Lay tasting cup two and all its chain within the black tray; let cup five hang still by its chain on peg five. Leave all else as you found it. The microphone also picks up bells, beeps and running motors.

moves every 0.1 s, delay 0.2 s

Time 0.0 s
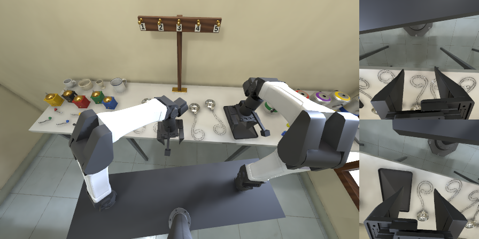C556 R578637327499600500401499488075 L490647312500600501401500489075

hold
R498501505501500500500 L497500500
R495504512502500500495 L493500500
R491509525504500500500 L487498499
R486514539507500501497 L479495500
R483517549510500501500 L473493500
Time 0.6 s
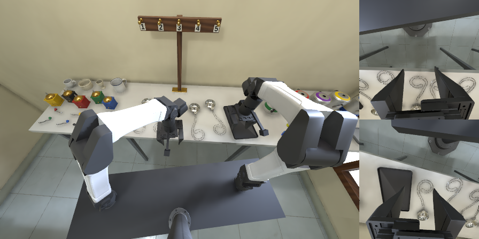C556 R577639331499600502401499488070 L488648312499600500401499489075

R481517553511499501496 L470493500
R479517555510499501500 L469493499
R477518557510500501497 L469494499
R477519557510500501500 L469494498
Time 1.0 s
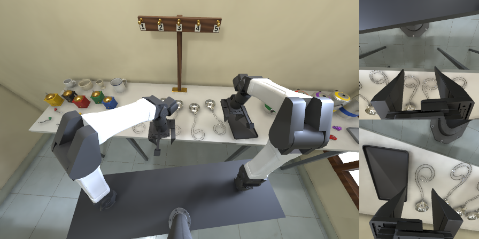C556 R570645350498599515401500487063 L477646312499600500401499489075

R478519556510500501500 L470494498
R481520550509500501500 L475495498
R485521542507500501500 L482496499
R490519530504500500500 L490498499
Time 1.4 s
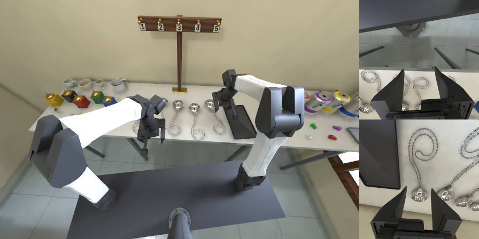C556 R562652371496596528401500487060 L466644311499600500401499489075

R494515520502500500497 L495498499
R497510512
hold
hold
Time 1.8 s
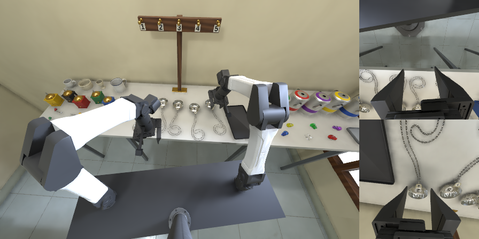C556 R559658378496595531401500486057 L464644311499600500401499489075

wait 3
R498507506500499499500
R497514508500498499500
R496520510501497499500
R495523512
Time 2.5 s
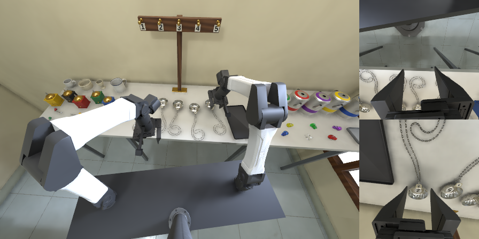C556 R559659379496595530401500486057 L464644311499600500401499489075

R496523513
R497522511500498499500
R497517510
R498512509
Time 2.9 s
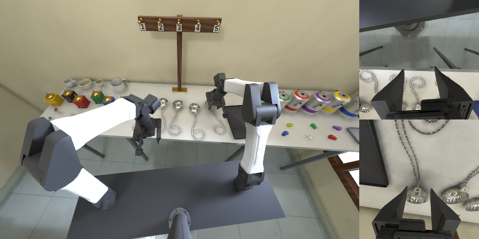C556 R558667383496595531401501484057 L464644311499600500401499489075

R498507507
hold
R499503504
R500503504500500500460
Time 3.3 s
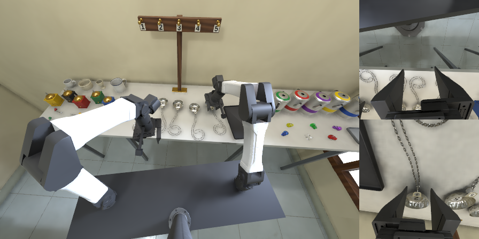C556 R557670385495595530401501483057 L464644311499600500401499489075

R500503503500500500460
R499502502500500500460
R499503502500500499468
hold
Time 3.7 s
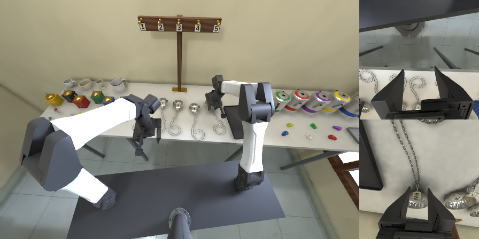C556 R557670385495595531401501483021 L464644311499600500401499489075

R500503501500500500500
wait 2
R499499501
R500495501501500500500
R500486499502500500500
R498475498503500501500
R500463495504500501500
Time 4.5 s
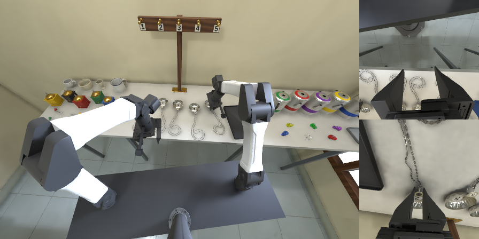C556 R557670385496595531401501483019 L464644311499600500401499489075

R500454494505500501500
R503450489506501501500
R504449484506501502500
R505450476505501502500
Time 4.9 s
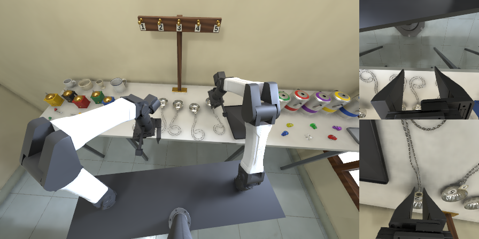C556 R558658383495594533401501483019 L464644311499600500401499489075

R507449473504501501500
R508449472504502501500
R509449474504502501500
R511448474504502501500
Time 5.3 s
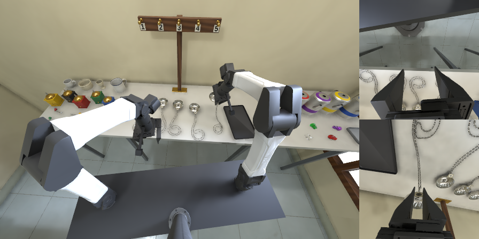C556 R560640374494592539401500484019 L464644311499600500401499489075

R513446475505501501500
R514442480507501501500
R515439485509501502500
R516437489511500502500
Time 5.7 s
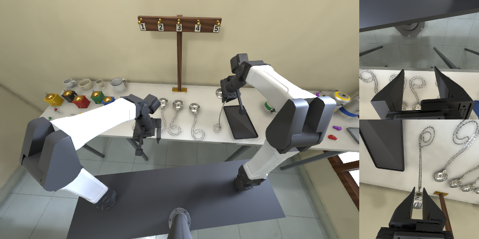C556 R565623364495591541401500486019 L464644311499600500401499489075

R518436489511500502500
R519437488511500501500
R519440487510500501500
R520445487510501501500
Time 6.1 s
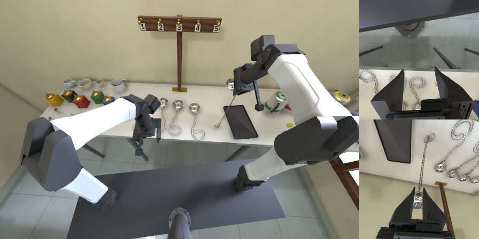C556 R571601359493586550401500488019 L464644311499600500401499489075

R523449488510503502500
R528460489508505501500
R532469489507507500500
R536480491506509500500
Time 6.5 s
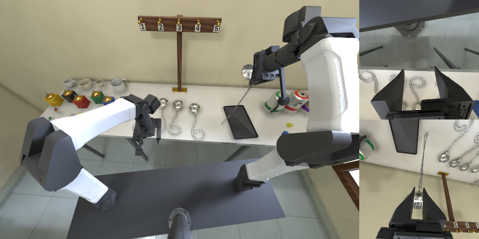C556 R580582354494580559400499491019 L464644311499600500401499489075

R538488494505510501500 L499499499
R536490494505510500500
R531490495505509500500
R523490497505506500500
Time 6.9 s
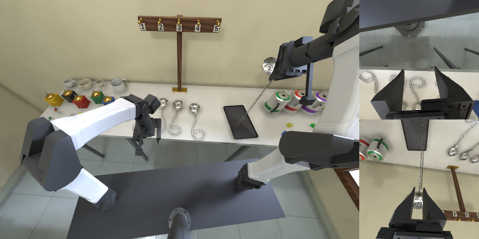C556 R594577350502577564400499505019 L464644311499600500401499489075

R516491499504504499500
hold
hold
hold
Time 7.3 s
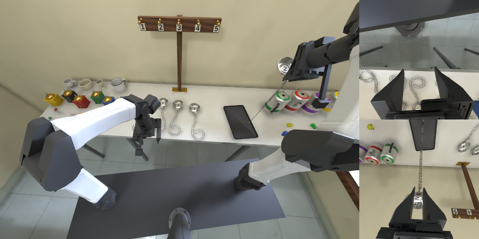C556 R602575348508576565401499514019 L463644311499600500401499489075

hold
hold
hold
hold
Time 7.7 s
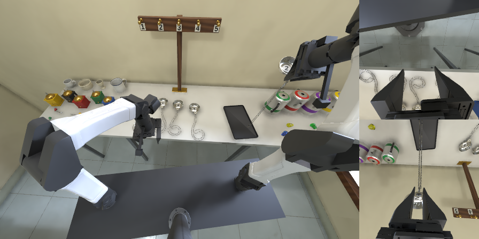C556 R602575348508576565401499514019 L463644311499600500401499489075

hold
hold
hold
hold
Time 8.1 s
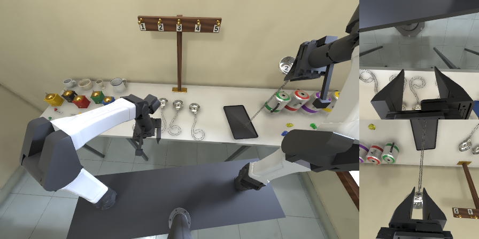C556 R602575348508576565401499514019 L463644311499600500401499489075

hold
R502500504
R502504504
R501512504
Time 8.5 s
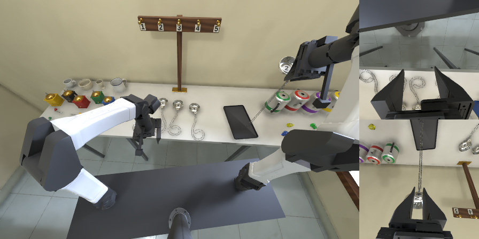C556 R602575348508576565401499514019 L463644311499600500401499489075

R500518502501499499500
R499526501500498499500
R500534502499497499500
R500545503496496499500
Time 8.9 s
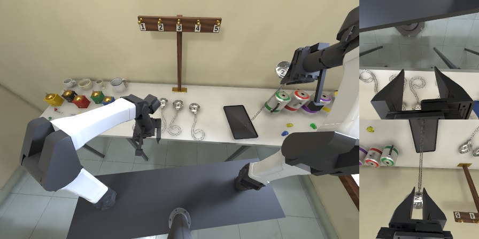C556 R602583349507577563401498513019 L463644311499600500401499489075

R499551504494495500500
R499554504492494500500
R499554503491494499500
R498555505491493499500
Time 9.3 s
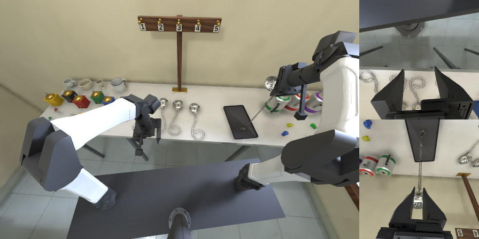C556 R602602349503583556400498509019 L463644311499600500401499489075

R498557507491494500500
R499559508491494500500
R500559508492494499500
R500557508493494499500
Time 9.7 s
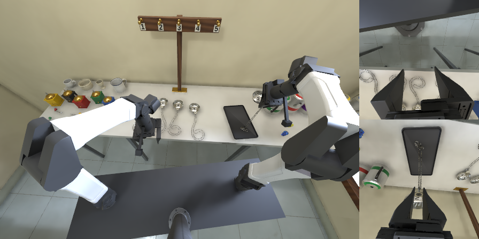C556 R602623350499590544400498501019 L463644311499600500401499489075

R499555508493495499500
R498553510494496499500
R497552511495496499500
R498547513
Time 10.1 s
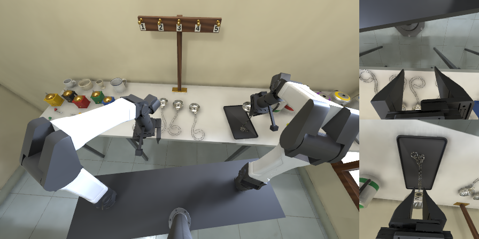C556 R601645353497594535400499494019 L463644311499600500401499489075

R499542514498498499500
R500535514
R499531513
R499523511
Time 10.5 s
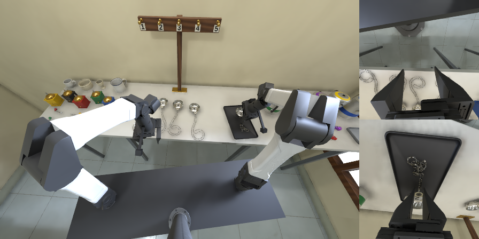C556 R601662358497595531400499491019 L463644311499600500401499489075

R498517509
R499510507
R500507506
hold
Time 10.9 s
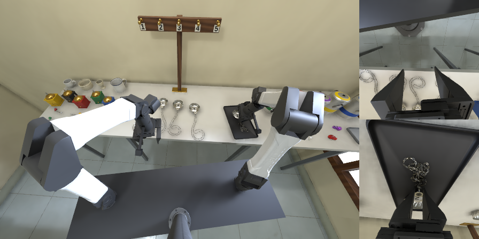C556 R600669361497595531400499491019 L463644311499600500401499489075

hold
hold
R499507501499501500513
hold
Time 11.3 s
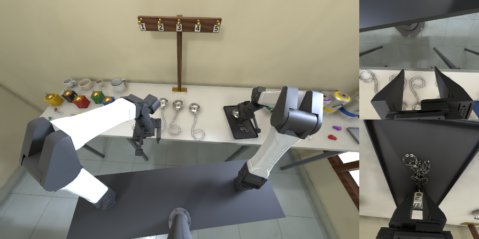C556 R600669362497595531400500491019 L463644311499600500401499489075

hold
R500505502500500500500
R500505502500500500510
hold
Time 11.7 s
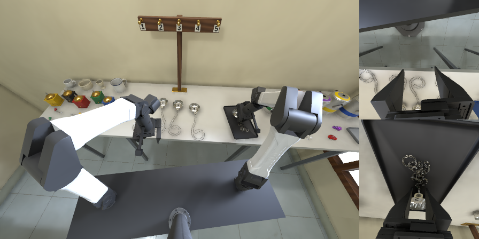C556 R600670362497595531400499492032 L463644311499600500401499489075

R499504500
R499499498
R500492495
R500479490
R500466486
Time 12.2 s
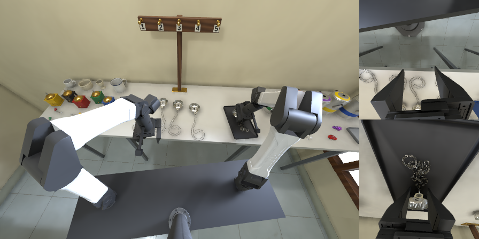C556 R601670361497595530400499492042 L463644311499600500401499489075

R499461485
R493465484500501500495
R477478485497502500500
R462489488494504500493
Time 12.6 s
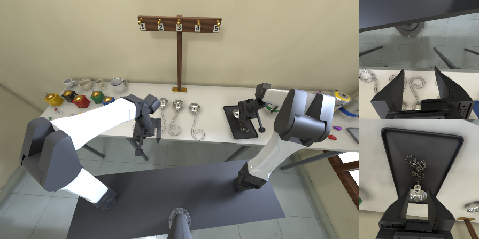C556 R599657356497595531400499492040 L463644311499600500401499489075

R448497490493504500500
R444499491493505500497
R442499491493506499500
R441498492493506499496
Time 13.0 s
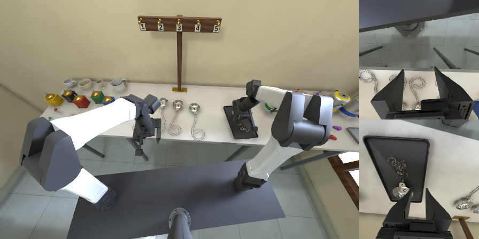C556 R581655353498597523400498497030 L463644311499600500401499489075

R441500494493506499500
R440503497493506499496
R441504496493506499500
R441503495493506499496
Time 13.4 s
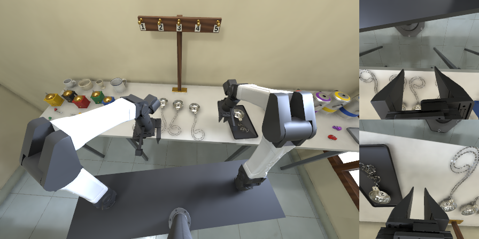C556 R558655350500599514400499505022 L463644311499600500401499489075

R441502494492506499500
R440502495492505499496
R443503495493505499500
R448506495494505499500
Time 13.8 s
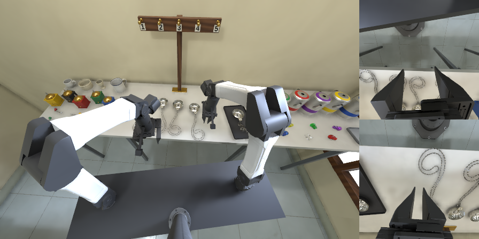C556 R535656348501600505401500513014 L463644311499600500401499489075

R463513495495504499500
R478520496
R490521497
R495518499
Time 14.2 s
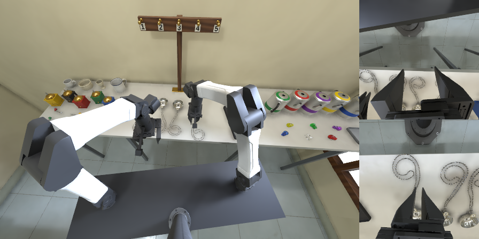C556 R520659347502600499402503518014 L463644311499600500401499489075

R498513498
hold
hold
hold
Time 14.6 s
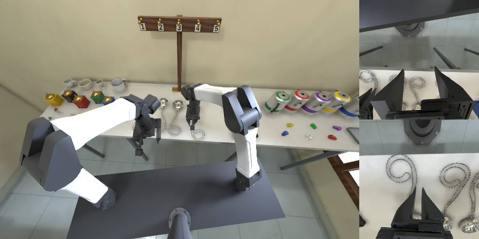C556 R519663347501600500402501518014 L463644311499600500401499489075

R502509496497502500500
R504513496496503500500
R504516495497504500500
R504516497498504500500
R503515498498503500500
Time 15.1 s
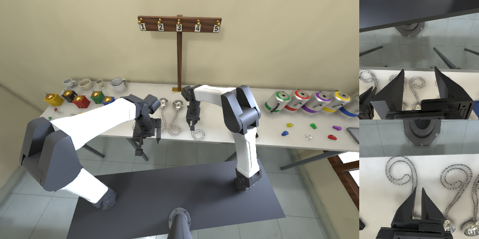C556 R520665347502600498402502520014 L463644311499600500401499489075

R501514499
R501514498
R501514497
hold
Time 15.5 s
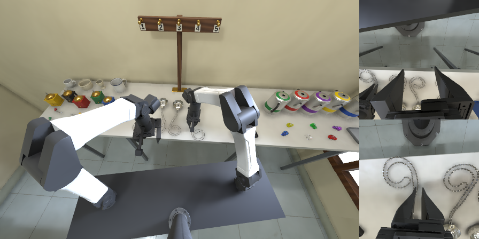C556 R520669347502600498402502522014 L463644311499600500401499489075

hold
hold
R502510497498500500500
R503514497
R503515496
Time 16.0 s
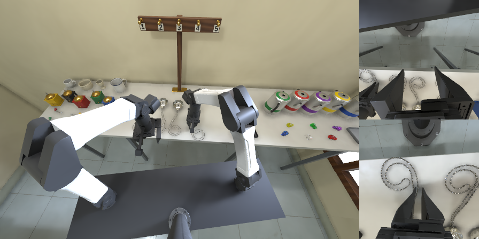C556 R520671346502600497402502522014 L463644311499600500401499489075

R502515496499500500500
hold
hold
R503515496498500499486
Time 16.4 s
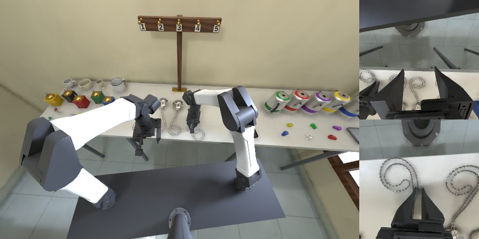C556 R520672346501600498402502522014 L463644311499600500401499489075

hold
hold
hold
hold
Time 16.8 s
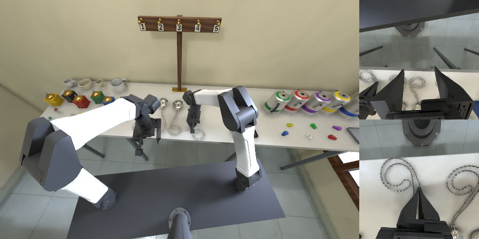C556 R521672346502600497402502522002 L463644311499600500401499489075

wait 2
R501513496
R501510497
R501505497
R500500497499500500500
R501493502501502500500
R501485506503503501500
R500475512506505502500
R500466519510507504500
R502463527514509504500
R504463532516511505500
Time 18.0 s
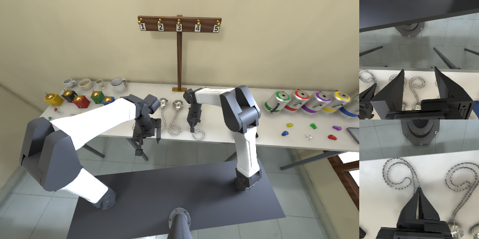C556 R521666348500600502404500527002 L463644311499600500401499489075

R505464537519512505500
R506464541521514506500
R507463541521515507500
R508463538520515507500
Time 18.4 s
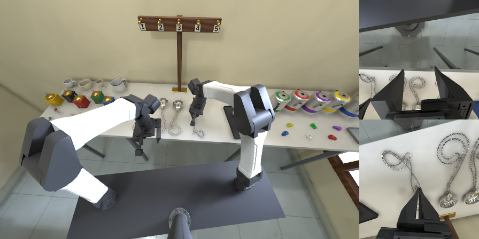C556 R523654362496597525409486540002 L463644311499600500401499489075

R507462537519514508500
R506460536519514509500
R505457535519514510500
R504453534520514511500
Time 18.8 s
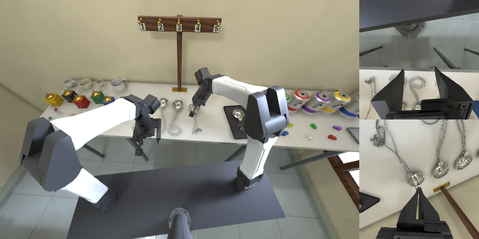C556 R525641376492587548421465550002 L463644311499600500401499489075

R503450530520513512500
R502446527520512513500
R503442524520512514500
R505439521520511514500
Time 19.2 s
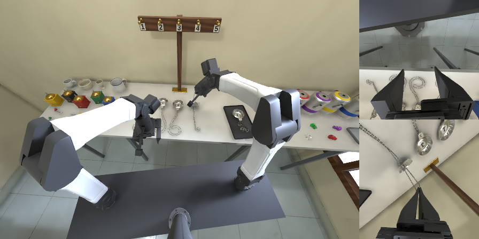C556 R525624388490572569436442551002 L463644311499600500401499489075

R507436517520511515500
R509432514521510516500
R511430510521508516500
R514429508521507515500
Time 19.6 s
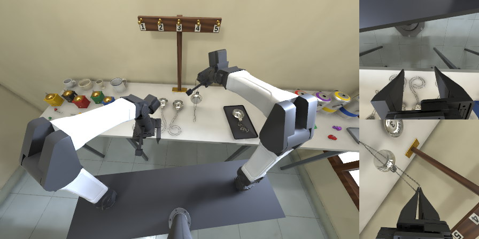C556 R527604394489553584456422544002 L463644311499600500401499489075

R516430507520506515500
R516431506520505515500
R518430506519504515500
R519427507519503515500
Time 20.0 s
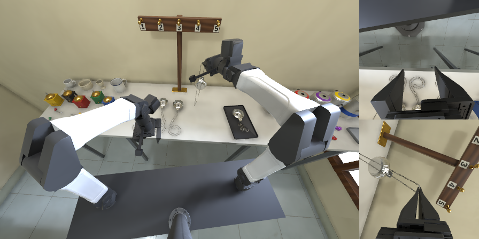C556 R532583397489532594474408528002 L463644311499600500401499489075

R519424508519502514500
R517424508519502512500
R515430507518501510500
R512442508515500509500
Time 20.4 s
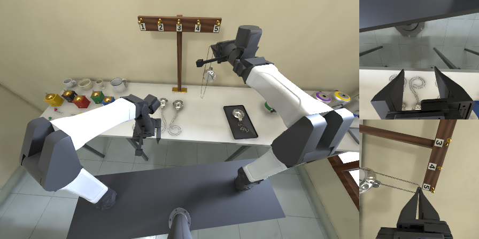C556 R539563401489514598490401513002 L463644311499600500401499489075

R510455508512500508500
R507465508510500506500
R504473507507500504500
R502478506506500503500
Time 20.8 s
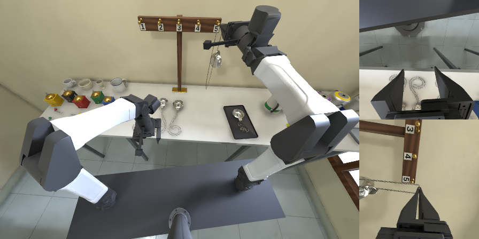C556 R543548403490501599499400501002 L463644311499600500401499489075

R501481503
hold
hold
hold
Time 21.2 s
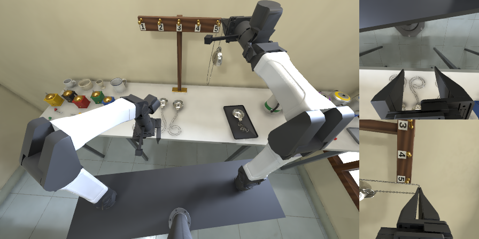C556 R543546405490499599500400499002 L463644311499600500401499489075

hold
hold
hold
hold
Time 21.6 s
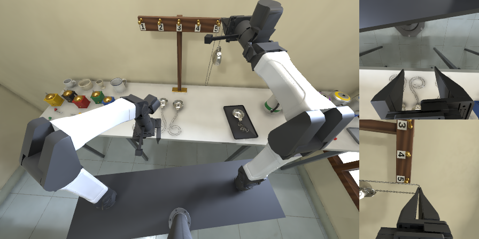C556 R543546405490499599500400499002 L463644311499600500401499489075

hold
hold
hold
R502494504503500501500
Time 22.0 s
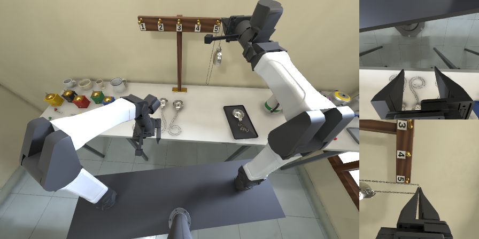C556 R543546405490499599500400499002 L463644311499600500401499489075

R504499509502501501500
R504498511
R503494511
R502490513506501502500
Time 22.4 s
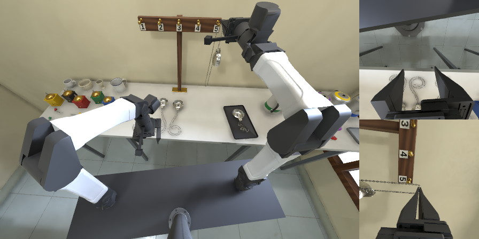C556 R544549408491501600500400501002 L463644311499600500401499489075

R502488514508501502500
R503488516
R503488517507501501500
R503487517
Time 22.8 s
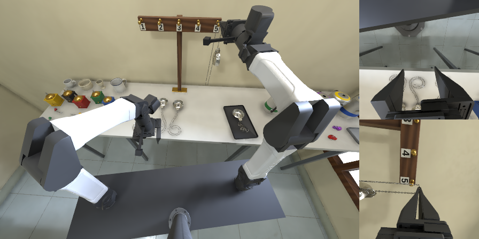C556 R544551413491499600500400500002 L463644311499600500401499489075

R502488516506500501500
R502489515
R503491514
R505490511504499502500
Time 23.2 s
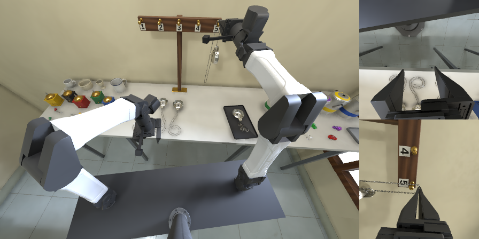C556 R545552420492498600500400498002 L463644311499600500401499489075

R508489508
R510488505505500502500
R510489503
R510490499506500501500
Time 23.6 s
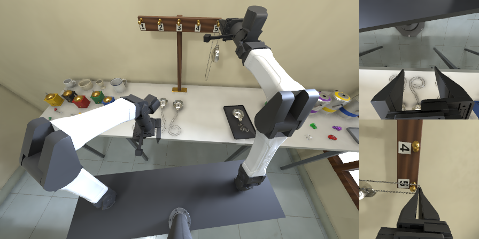C556 R547552423491498600501400498002 L463644311499600500401499489075

R509494495
R509502494
R508504493
R503504492
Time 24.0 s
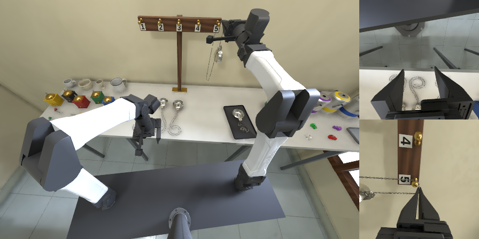C556 R550556424492496600501400497002 L463644311499600500401499489075

R497507492
R496512493
R494519494
R491532497503499500500
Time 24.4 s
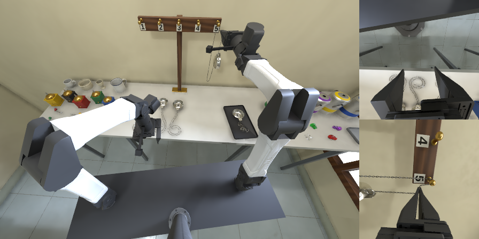C556 R550565423492496600501400496002 L463644311499600500401499489075

R490542500501499500500
R489543501501500500500
R488544501
R487545500
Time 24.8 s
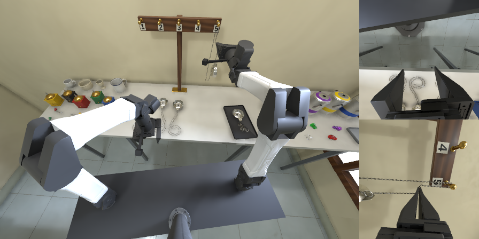C556 R547580423491495599501400495002 L463644311499600500401499489075

R488546499
R490544499
R492540500500500499500
R493535500
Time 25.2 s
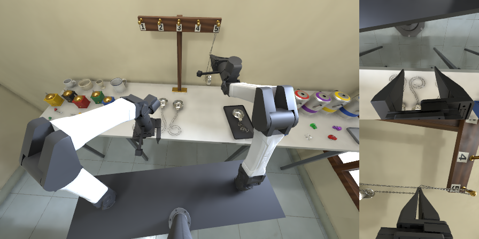C556 R543596422491495599502400495002 L463644311499600500401499489075

R494530500
R496523499
R498518499
R499514499
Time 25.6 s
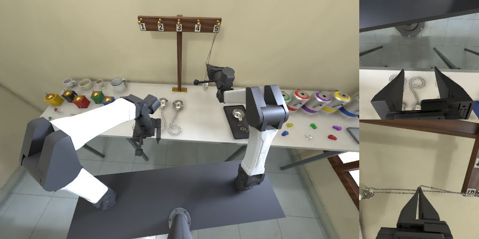C556 R541608422491496599501400496002 L463644311499600500401499489075

R499513500
hold
hold
hold
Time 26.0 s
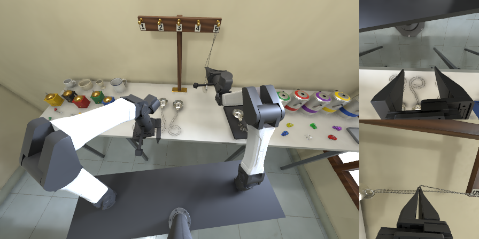C556 R541612422491495599501400495002 L463644311499600500401499489075

hold
hold
hold
hold
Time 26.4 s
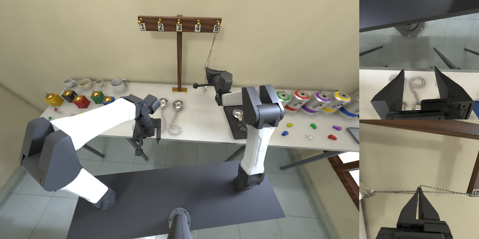C556 R541612422491495599501400495002 L463644311499600500401499489075

hold
hold
hold
hold
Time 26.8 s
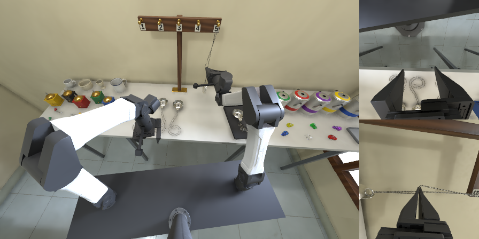C556 R541612422491495599501400495002 L463644311499600500401499489075

hold
hold
hold
hold
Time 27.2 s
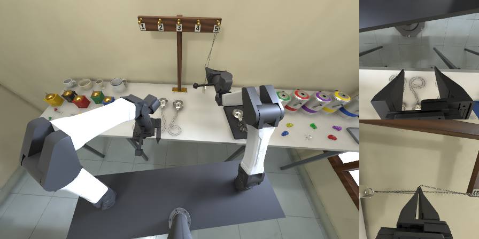C556 R541612422491495599501400495002 L463644311499600500401499489075

hold
R499504499501500500510
R499504499501500500524
R499505498
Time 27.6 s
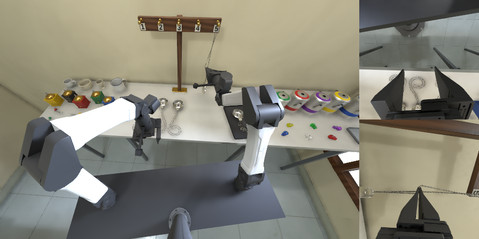C556 R541612422491495599501400495011 L463644311499600500401499489075

R499506497
R499507494
R499506491
R498505485
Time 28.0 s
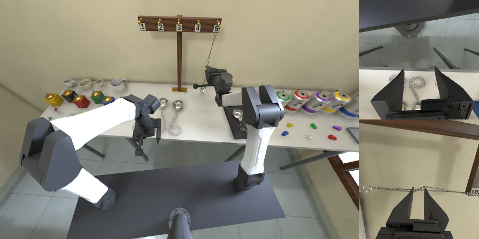C556 R541612421491494599501400494026 L463644311499600500401499489075

R498499478
R498491468
R499486460
R498487456
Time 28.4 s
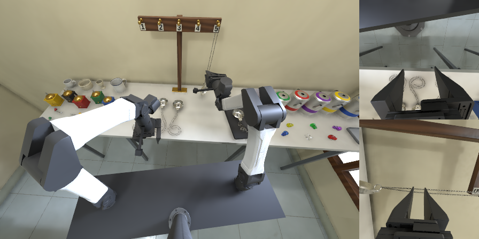C556 R540616414491497600501400497026 L463644311499600500401499489075

R498491458
R498495465
R499496473
R500496484
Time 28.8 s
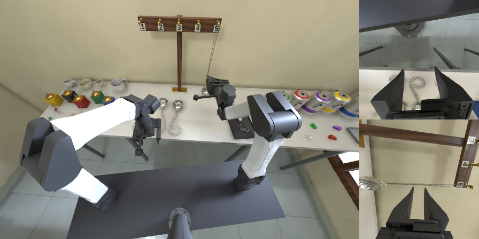C556 R540614398490495599501400496026 L463644311499600500401499489075

hold
hold
hold
hold
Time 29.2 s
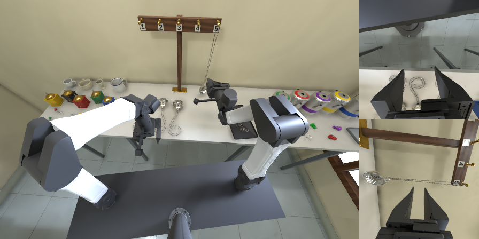C556 R540614395490496599501400496026 L463644311499600500401499489075

hold
hold
hold
hold
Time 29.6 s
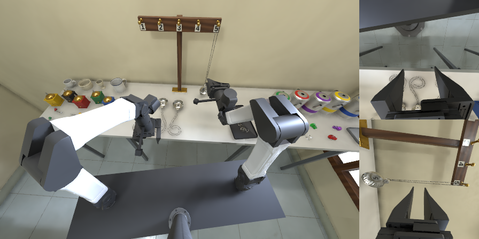C556 R540614395490496599501400496026 L463644311499600500401499489075

hold
hold
hold
hold
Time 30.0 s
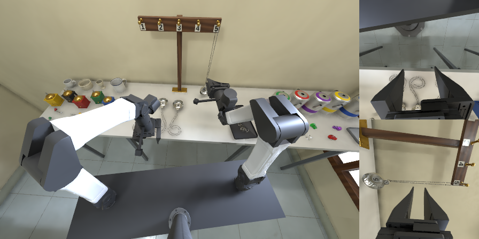C556 R540614395490496599501400496026 L463644311499600500401499489075

hold
hold
hold
hold
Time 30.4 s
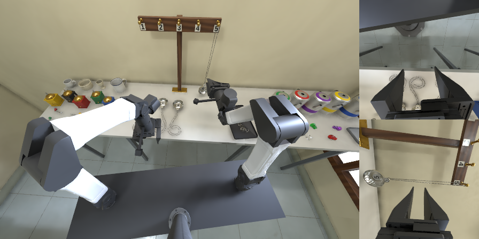C556 R540614395490496599501400496026 L463644311499600500401499489075

hold
hold
hold
hold
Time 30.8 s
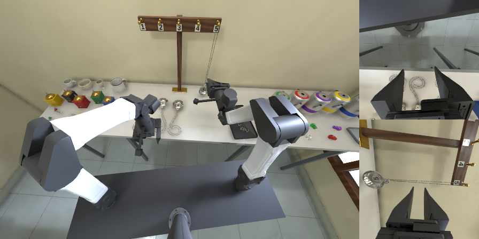C556 R540614395490496599501400496026 L463644311499600500401499489075

hold
hold
hold
hold
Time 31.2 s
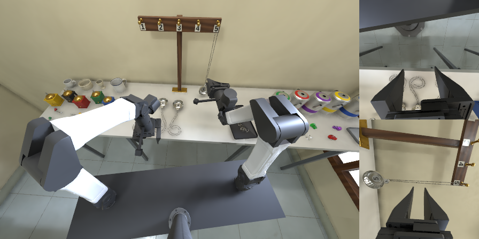C556 R540614395490496599501400496026 L463644311499600500401499489075

hold
hold
hold
hold
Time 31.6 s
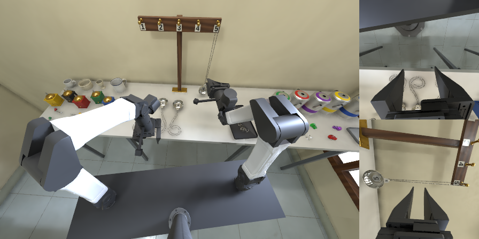C556 R540614395490496599501400496026 L463644311499600500401499489075

hold
hold
hold
hold
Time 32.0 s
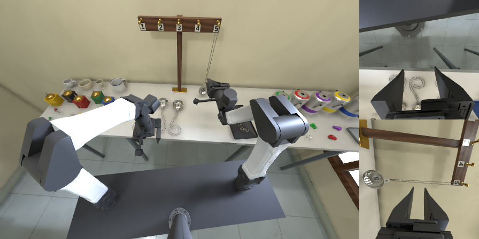C556 R540614395490496599501400496026 L463644311499600500401499489075

hold
hold
hold
hold
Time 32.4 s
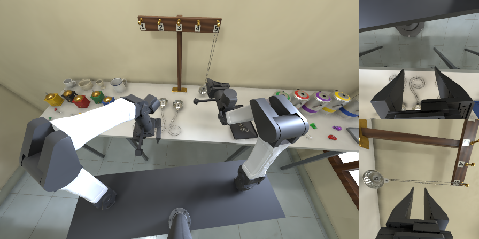C556 R540614395490496599501400496026 L463644311499600500401499489075

hold
hold
R500495498
hold
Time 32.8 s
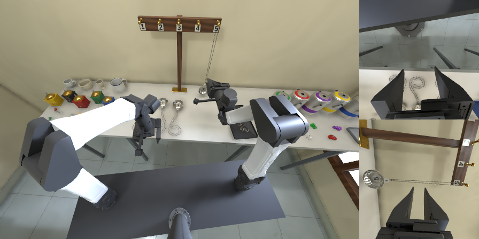C556 R540614395490496599501400496026 L463644311499600500401499489075

hold
hold
hold
hold
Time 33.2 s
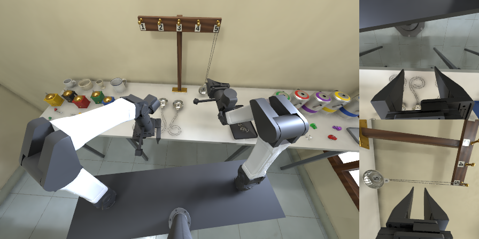C556 R540614395490496599501400496026 L463644311499600500401499489075

hold
hold
hold
hold
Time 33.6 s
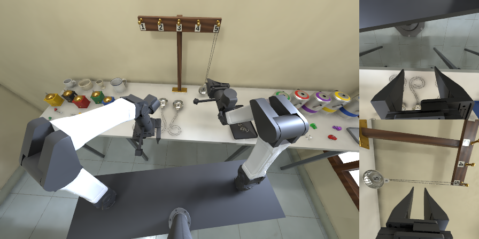C556 R540614395490496599501400496026 L463644311499600500401499489075

done
